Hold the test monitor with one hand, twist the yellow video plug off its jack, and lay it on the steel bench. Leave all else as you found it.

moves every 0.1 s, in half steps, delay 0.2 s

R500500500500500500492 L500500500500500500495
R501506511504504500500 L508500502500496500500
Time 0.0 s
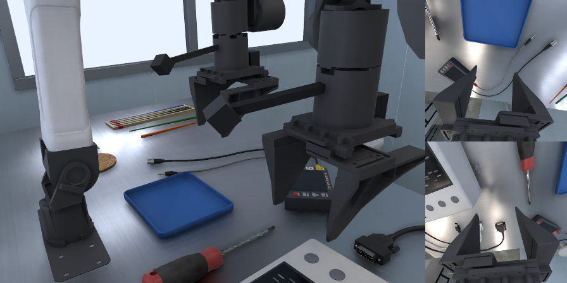C522 R521553329500600496447504585075 L495551394499600499448501586075

R506514527511510499486 L519502505502490499490
R510526547518518499500 L536502512504480500500
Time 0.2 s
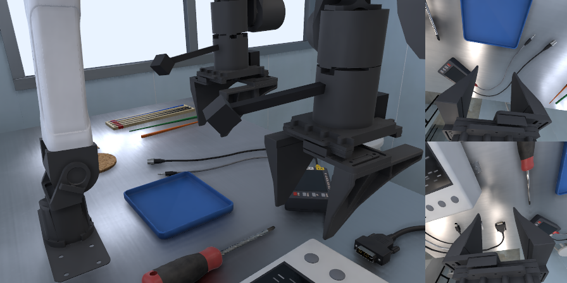C522 R521554329500600496448503585067 L496551394499600499448501585070

R515534565526524502485 L554504516504472500491
R519538576532528500500 L566506516506468499500
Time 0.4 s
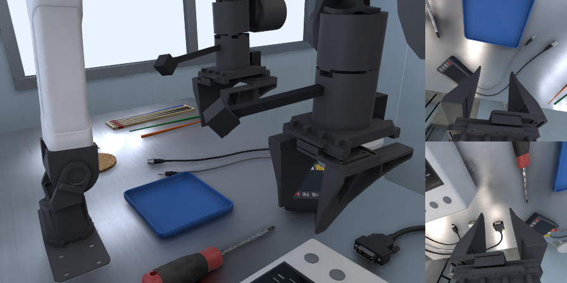C522 R522556333500600502452498588053 L498552395499600499443500582060

R521536580533530502486 L571510516506466499490
R520526578534530504500 L571512516508466498500
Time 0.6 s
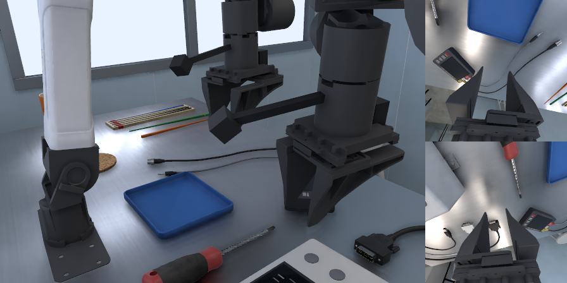C522 R524559341500599512460489591039 L504552396499600501435499576051

R522518577535528506485 L571514516508466498491
R525514573535528506500 L571518516507466496500
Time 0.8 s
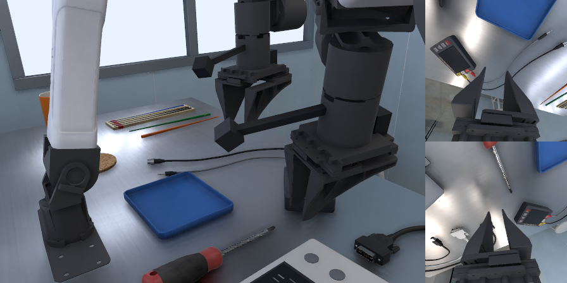C522 R525562348501597522468479593025 L510553398499600502427498568041

R527506570535528506492 L572520515505466497493
R528500567536528507500 L574524514505466497500
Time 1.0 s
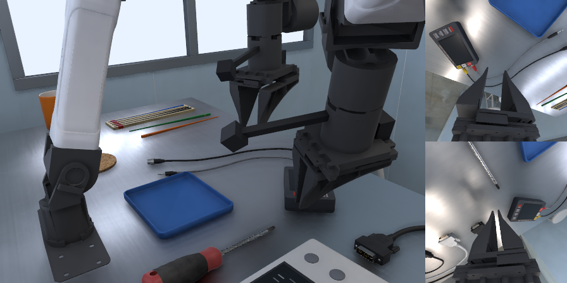C522 R527565355502595533477469592009 L516554399500600504420497560032

R528494562537526509500 L574526514507466496500
R528486558537524509500 L569528512507466496500
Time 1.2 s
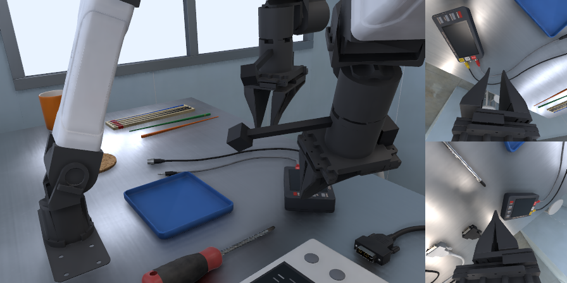C522 R530566362504590542486459590000 L522556400500600506414497550025

R527478556539524508500 L569528512507466496500
R525472553538522511500 L566528511506468494500
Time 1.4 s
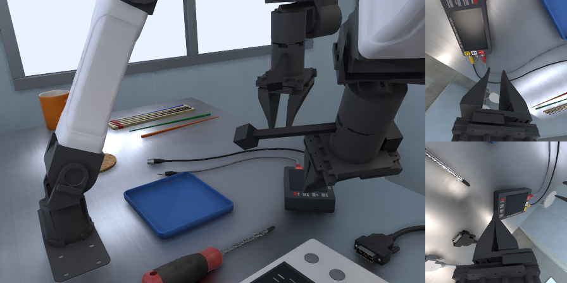C522 R532567367505586551494449586000 L528558401501600508409497541025

R524470544535520510500 L563528511506470494500
R522468536530516509500 L553526509504476495500
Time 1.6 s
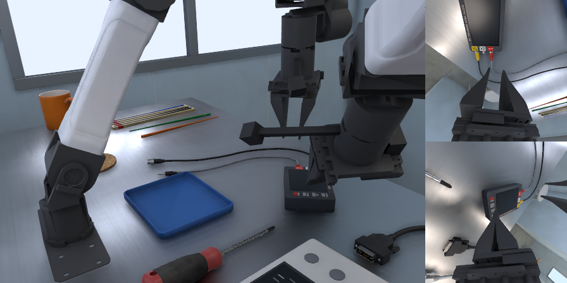C522 R535566372507579560502439579000 L534561402501600509405498530025

R519470526524514507500 L545524507504480495500
R511474517519508505500 L532518505503486498500
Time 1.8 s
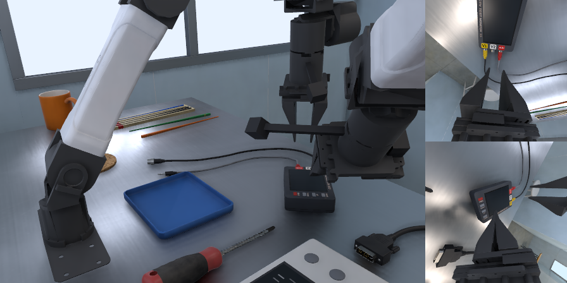C522 R537564376509574567508432573000 L539563403502599511402499522025

hold
hold
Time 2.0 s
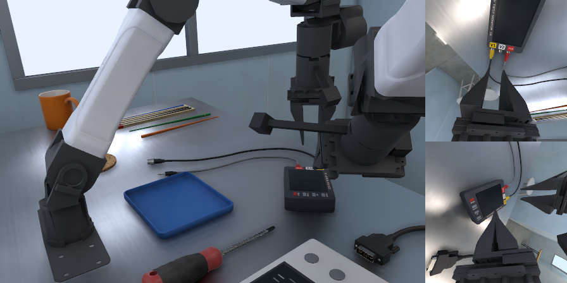C522 R538563378510570571511429569000 L541564403502599511401500517025

R504484500
hold
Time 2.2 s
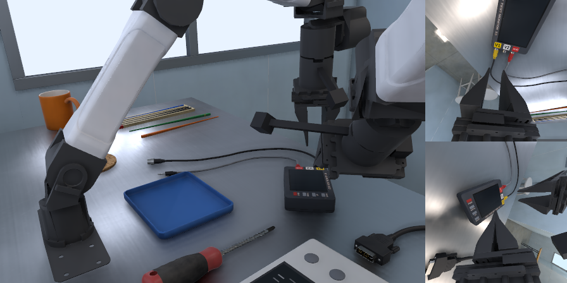C522 R538563378510569571511428569000 L542564403502599512401500516025

R506500499501502502500 L504516495501500502500
R508528498498500501500 L504530486500500504500
R512548498496500500500 L503546480499500507500
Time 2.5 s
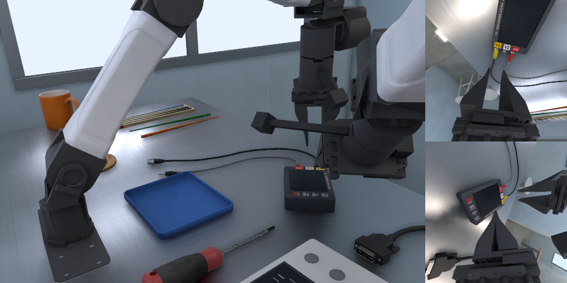C522 R538563378510570571512428569000 L542564403502599512401500516025

R514560497 L499558478498500508500
R510562494494500501500 L497558483
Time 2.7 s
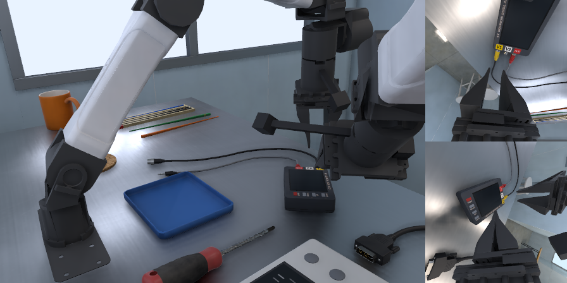C522 R539565378510569571511428568000 L543567401502599512401500517025

R507556492 L498554492
R499554482488500502500 L500544496
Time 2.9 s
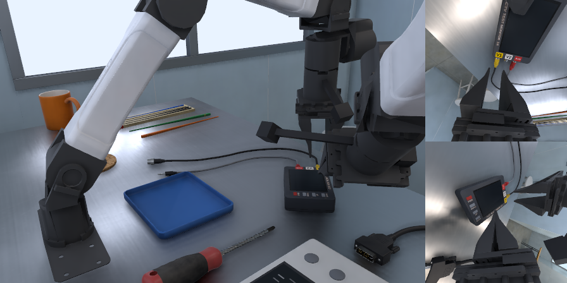C522 R540569378511570571512428569000 L543571400500599511401499517025

R496556468480500502500 L500536496
R497552465479500503500 L498526497
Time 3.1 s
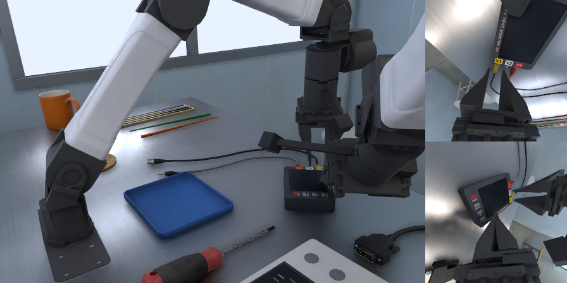C522 R540572377510571570512430570000 L543574400500599511401499517025

R498552464479500503500
hold
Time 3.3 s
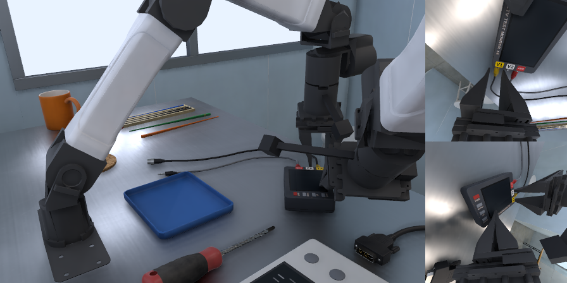C522 R541572377511571569512430570000 L543575400501599511401499517025

hold
R486630400446498505500 L503508501500500500491
R477692343416498505500 L508500502502500495475
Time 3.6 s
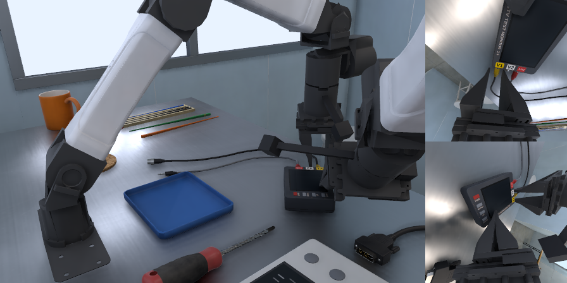C522 R540572377510571569512430570000 L543575400501599511401499517025

R475702331411498508500 L507500501
R480700333
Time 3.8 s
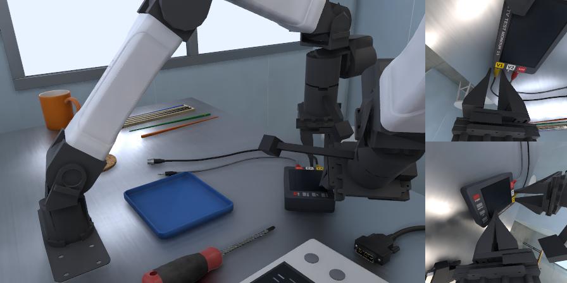C522 R540573377511572569511431571000 L543575400501599511401499517009

R475698335414498509500
R473706325409498509500 L509500509502498492500
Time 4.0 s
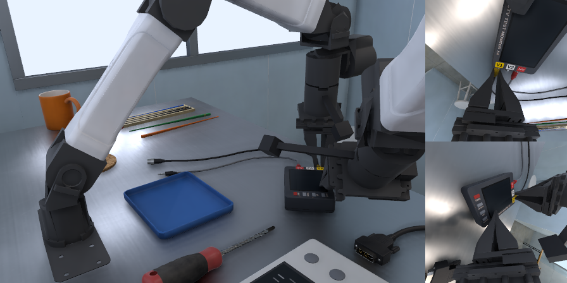C522 R540573376511573568511431572000 L543575400501599511401499517008

R468738278388496512500 L516502546514494476500
R459770230368494514500 L524506580525490459500
R456774220364494514500 L521506603530486440500
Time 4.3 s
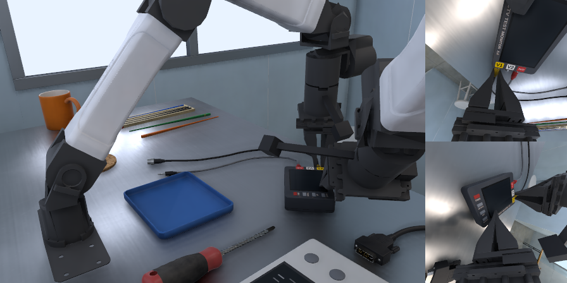C522 R541574376511573568511431572000 L543575400502599512401500516008

R457770224 L514504616532482430500
L505506616528478427500
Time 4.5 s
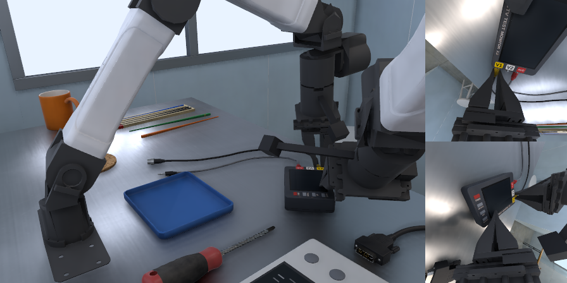C522 R540574376511574567511432573000 L543575401513598512402511516008

L494506613528476434500
L483512610529472449500
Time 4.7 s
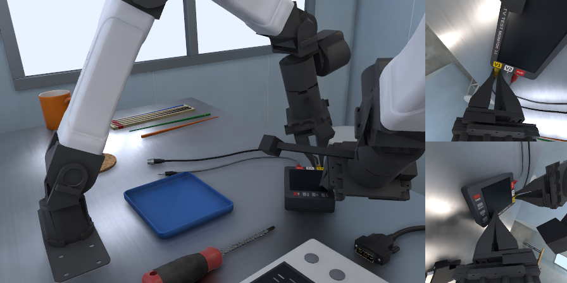C522 R540575376511574567511433573000 L544576401534593509407533515008

L472520607529470470500
R458770223366494515500 L468524607534470504500
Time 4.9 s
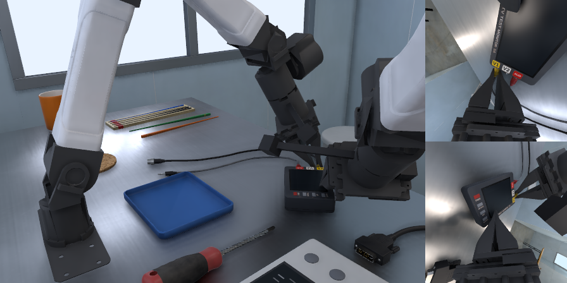C522 R540575376511574567511433573000 L544576401553584506416552513008

L468528607537472534500
L473524609542472559500
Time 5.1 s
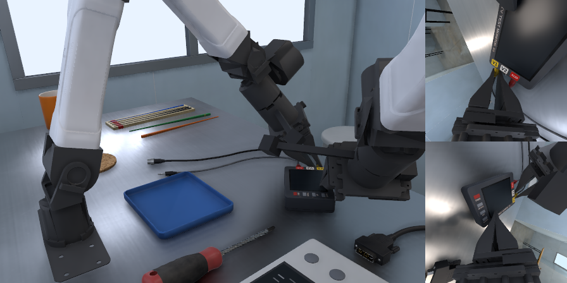C522 R540575376511574567511433573000 L544576401563578505422562512008

L481520609544474571500
L491518611548476574500
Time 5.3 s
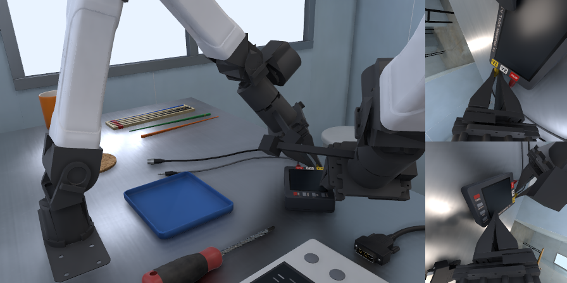C522 R540575376511574567511433573000 L544576401556583505418555512008

L502516611551478568500
L517518612552480553500
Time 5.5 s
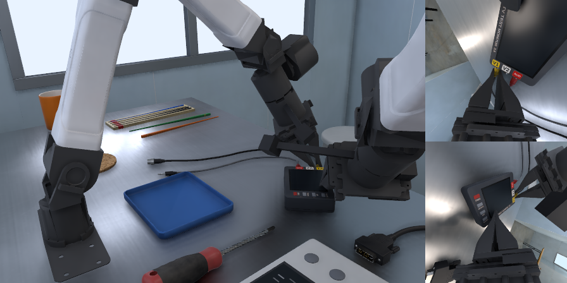C522 R540575376511574567511433573000 L544576401537593507408536513008

L529518614551482531500
L532512615546486497500
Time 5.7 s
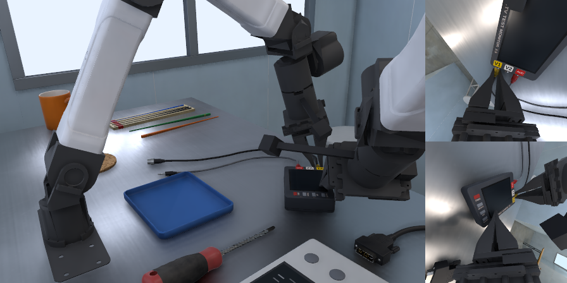C522 R540575376511574567511433573000 L543576401516598510402515514008

L530506616542486468500
L525504614538486445500
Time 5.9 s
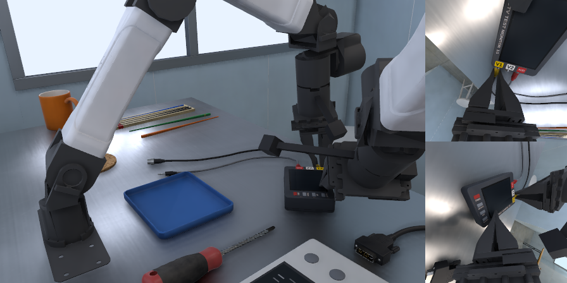C522 R540575376511574567511433573000 L543576402506599512401504515008

L518504614536484432500
L508504612531480428500
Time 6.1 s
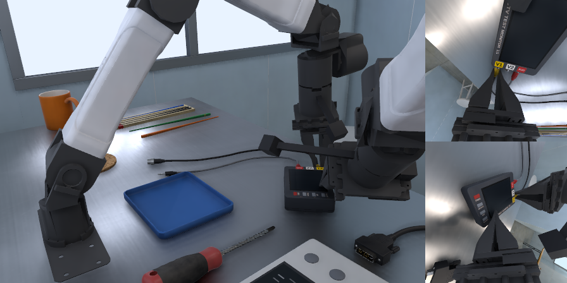C522 R540575376511574567511433573000 L543576402514598512402512515008

L497506609529476433500
L483512605529472449500
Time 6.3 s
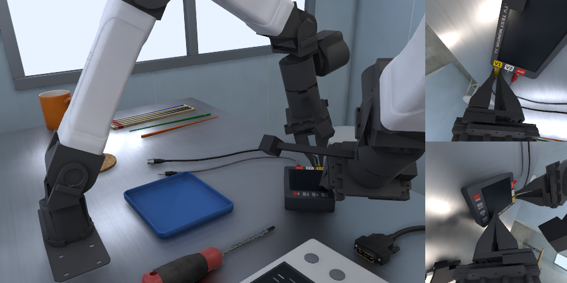C522 R540575376511574567511433573000 L544576402534594509406532515008

L472518602531472469500
L468524603533472502500
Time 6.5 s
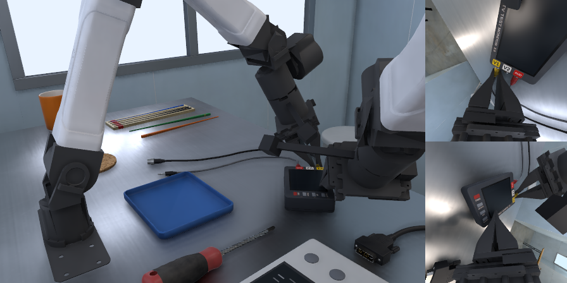C522 R540575376511574567511433573000 L544576402553585506416552512008

L468526603537472534500
L473524604539472558500
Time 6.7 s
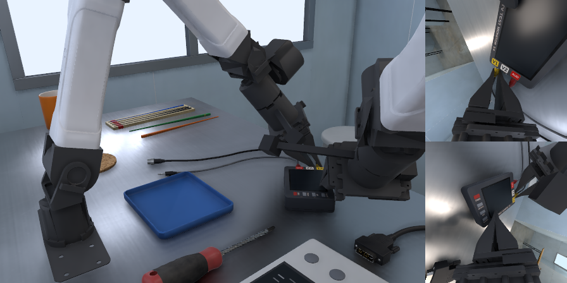C522 R540575376511574567511433573000 L544576402562578505422562512008

L480520605543474572500
L490518606545476573500
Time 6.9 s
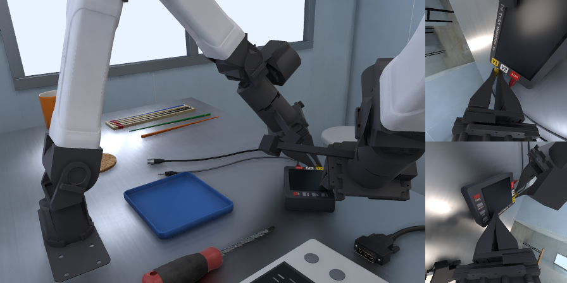C522 R540575376511574567511432573000 L544576402556583507417555512008

L502516606550480569500
L518516607550482552500
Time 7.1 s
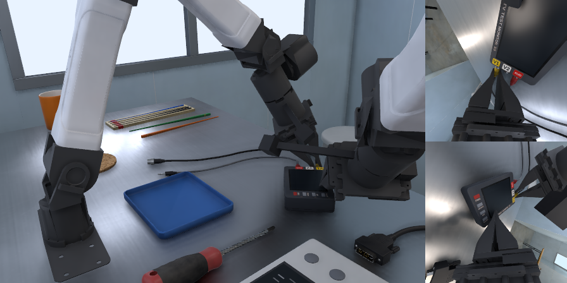C522 R540575376511574567511432573000 L544576402537593508407536512008

L530516607549484530500
L531510604542486497500
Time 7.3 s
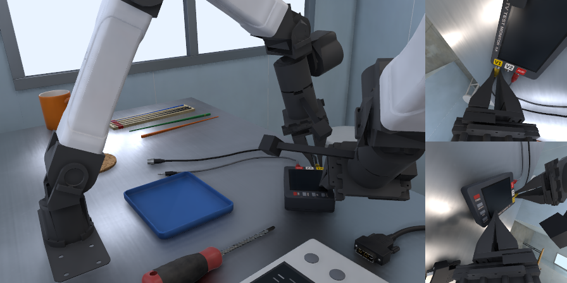C522 R540575376511574567511432573000 L543576402516598511402515514008

L522500568523494471500
L506492536510500453500
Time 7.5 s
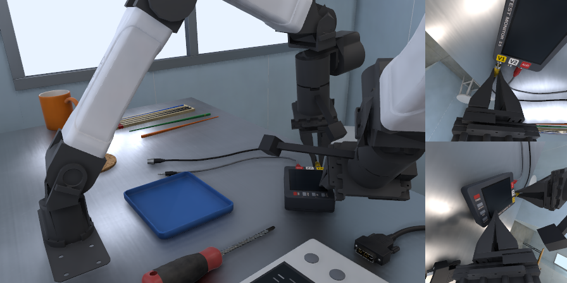C522 R540575376511574567511432573000 L545577410508597523401505512008

L493490516503502443500
L483492507498502439500
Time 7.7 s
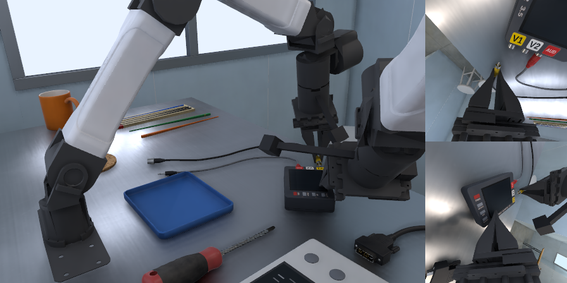C522 R540575376511574567511432573000 L547577415518594527402516511008

L476496502496500443500
L470502496494500453500
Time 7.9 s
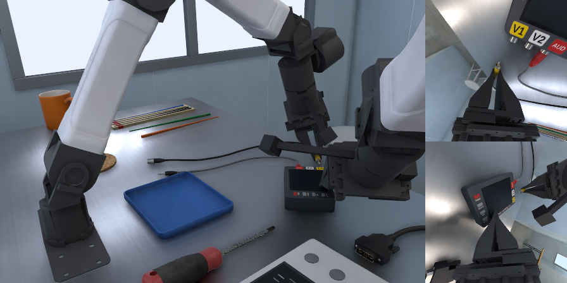C522 R540575376511574567511432573000 L546577415536589527407534511008

L468510492495500471500
L476512490497500499500
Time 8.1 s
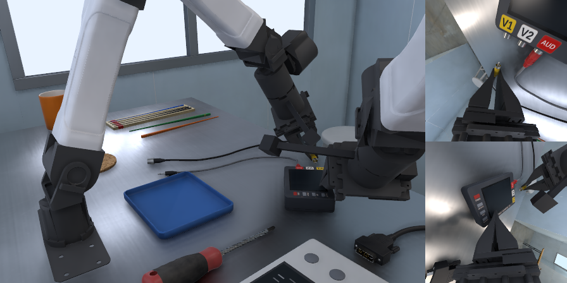C522 R540575376511574567511432573000 L545576416552581526415551511008

L485514490499500528500
L488514495501498552500
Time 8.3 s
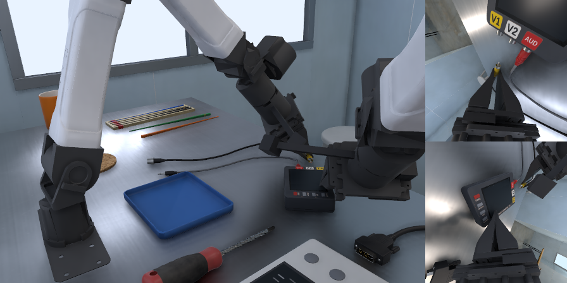C522 R540575376511574567511432573000 L544577415560576525420559511008

L499510494503500563500
L506508485501500568500
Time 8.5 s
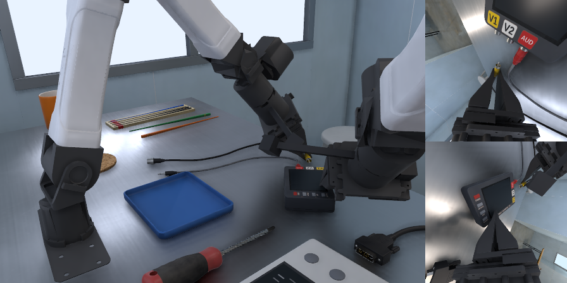C522 R540575376511574567511432573000 L543577415552581526415551511008

R459762232370494513500 L510506476498502563500
R465726277389496511500 L510504472495502549500
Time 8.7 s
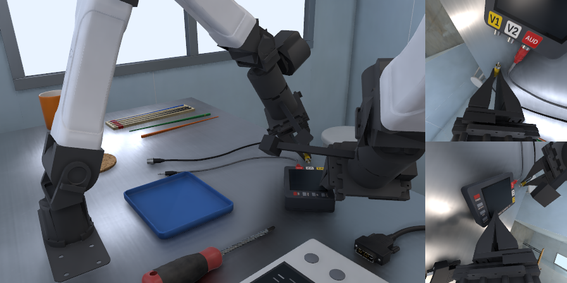C522 R540575376511574567511432573000 L543577415535590527406533510008

R476682330414498509500 L506504474495502532500
R486640380438500507500 L504504475495502524500
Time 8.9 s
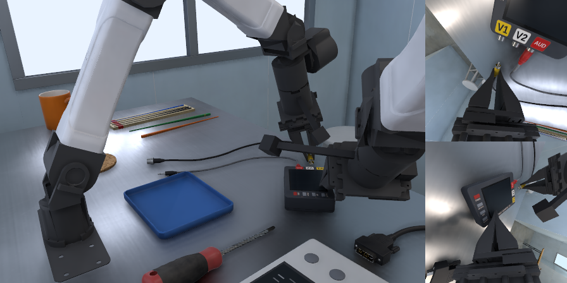C522 R540574376511573567511432573000 L544577413517595526402515511008

R492602424457500505500 L506504478496502518500
R494594432461500504500 L507504487498502513500
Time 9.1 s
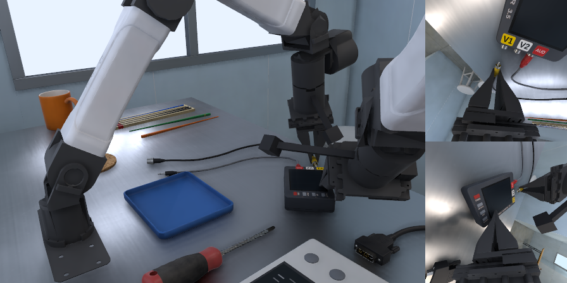C522 R541573377510573568511431572000 L544577410509597524401506511008

R493596430461500504500
hold
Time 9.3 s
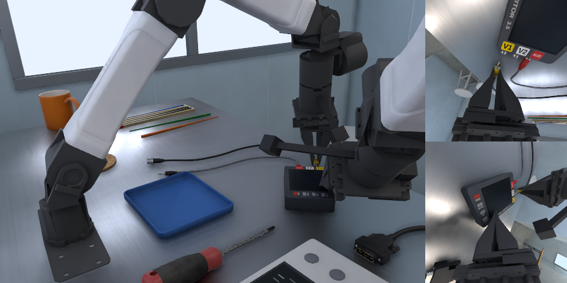C522 R541573377510572569512430571000 L545577409504597523401501512008

hold
R495590437463500503500 L495498507492498502500
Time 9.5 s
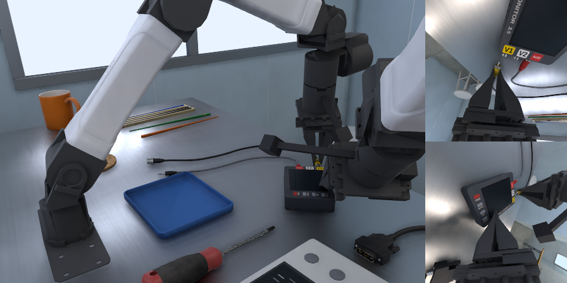C522 R541572377510572569512430571000 L545576408503597522401500513008

R496580443467500502500 L490494515486498503500
R497566454471500502500 L484506516481498506500
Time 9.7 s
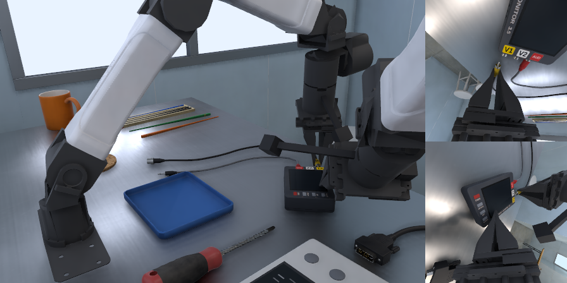C522 R540572377510572569511430571000 L545576409502598521401500512008

R498554464478500501500 L480520518480498509500
R501546470480500502500 L489524517487498505500
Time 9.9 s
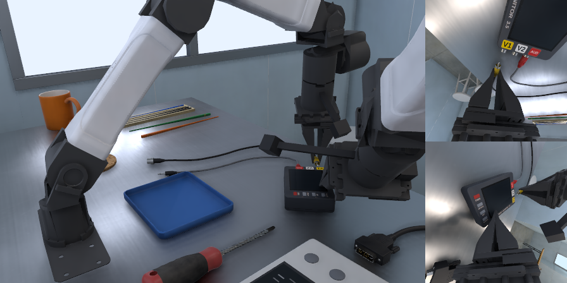C522 R540572377510572569512430571000 L544575410501599516401499512008

R500540475484500500500 L506518515496498497500
R500540475 L509514511
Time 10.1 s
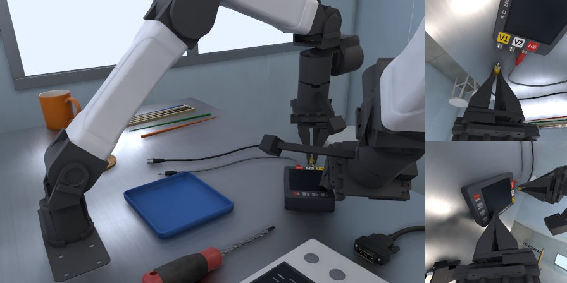C522 R541572377510571569512430570000 L542577411499599510401498511008

hold
hold
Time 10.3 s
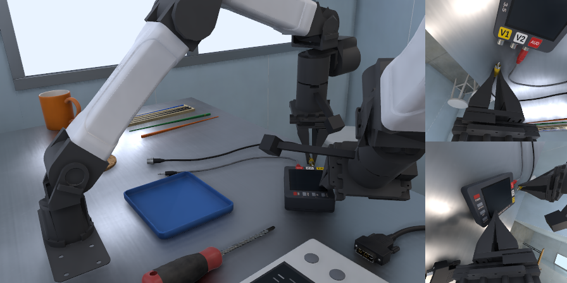C522 R540572377510571569512430570000 L543577412500599511401499511008

R500518488491500500500 L506514506499500498511
R502496499500500500500
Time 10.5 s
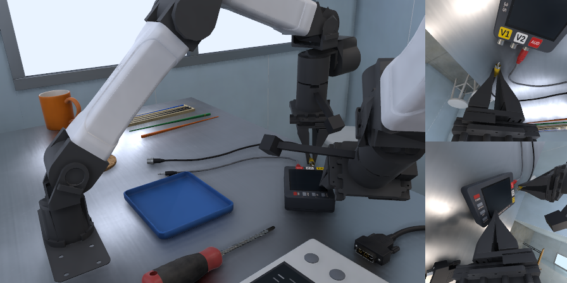C522 R540572377510571569512430570000 L543577412500599511401499511008

R505474502502500499500
R505452502503500498500 L498508505
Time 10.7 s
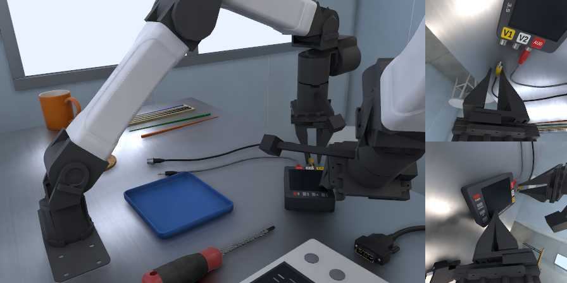C522 R540572378510571570512430570000 L544577412502599510401501511019

R503424494 L498480505501500502500
R502400483 L495446503502500499500
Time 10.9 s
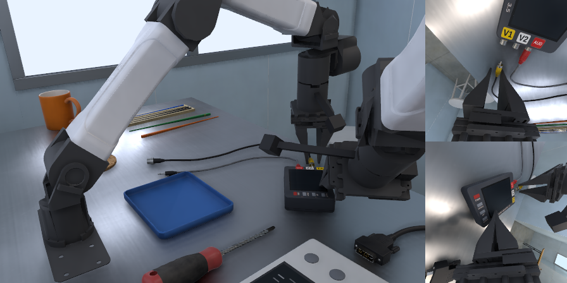C522 R541571377510572569512431571000 L544577412502599510401501511019

R497394463505498497500 L486418499
R495404441503500498538 L469402490502500499525
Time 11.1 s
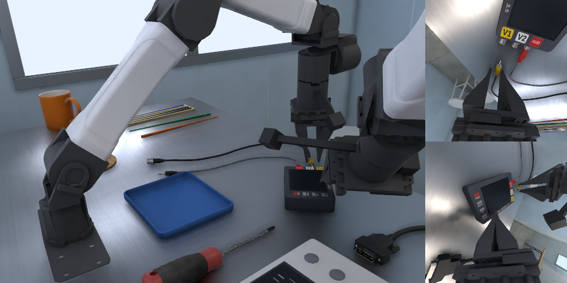C522 R540566375510573568512431572000 L543574412501599510401500511019

R490424421 L449398478502500499500
R487446411498500501540 L435404470503500496540
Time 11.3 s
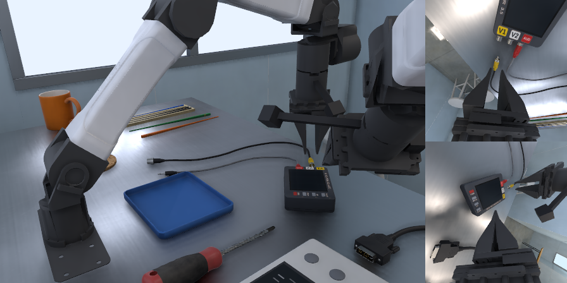C522 R540556371510571570511429570007 L540568410499600509401498510026

R488466422496498500540 L433428471503500496531
R490478437496498500528 L444454478
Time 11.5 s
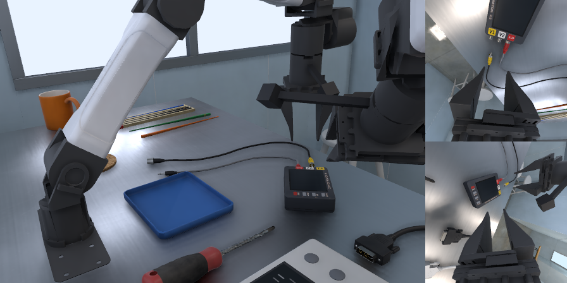C522 R539550364511570571511429569047 L535559408501600510401500510065

R494488460 L464478485
R496492477498500501500 L480492493
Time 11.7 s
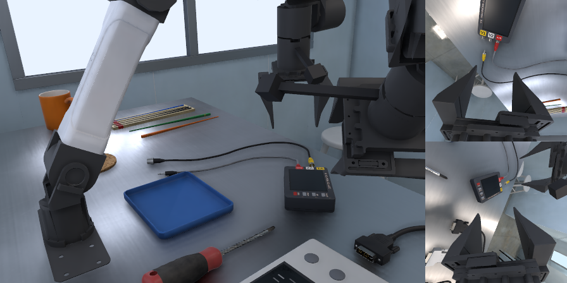C522 R538548358510571570511430570075 L531554405502599511401501510075

hold
hold
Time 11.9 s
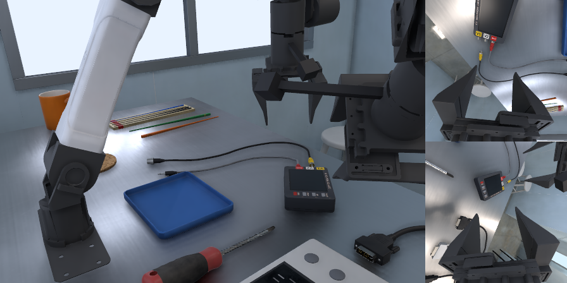C522 R537547357510571569511430570075 L529554405501599510401500510075

R500496491
hold
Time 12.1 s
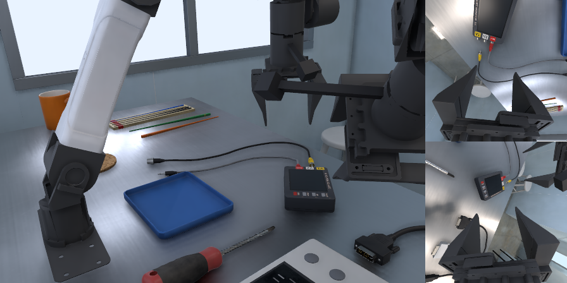C522 R537547357510571569511430570075 L529554405501599510401500510075

hold
hold
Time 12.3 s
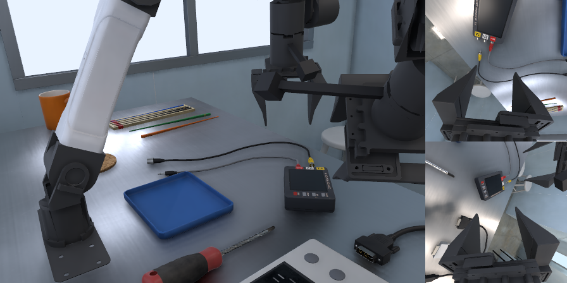C522 R537547357510571569511430571075 L529554405501599510401500510075

hold
hold
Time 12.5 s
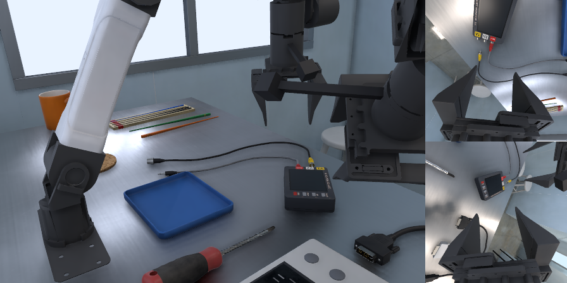C522 R537547357510571569511430571075 L529554405501599510401500510075

hold
hold
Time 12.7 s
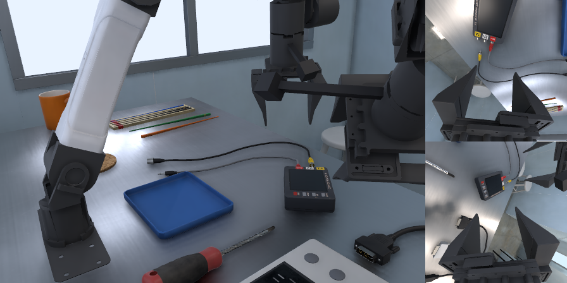C522 R537547357510571569511430571075 L529554405501599510401500510075

done
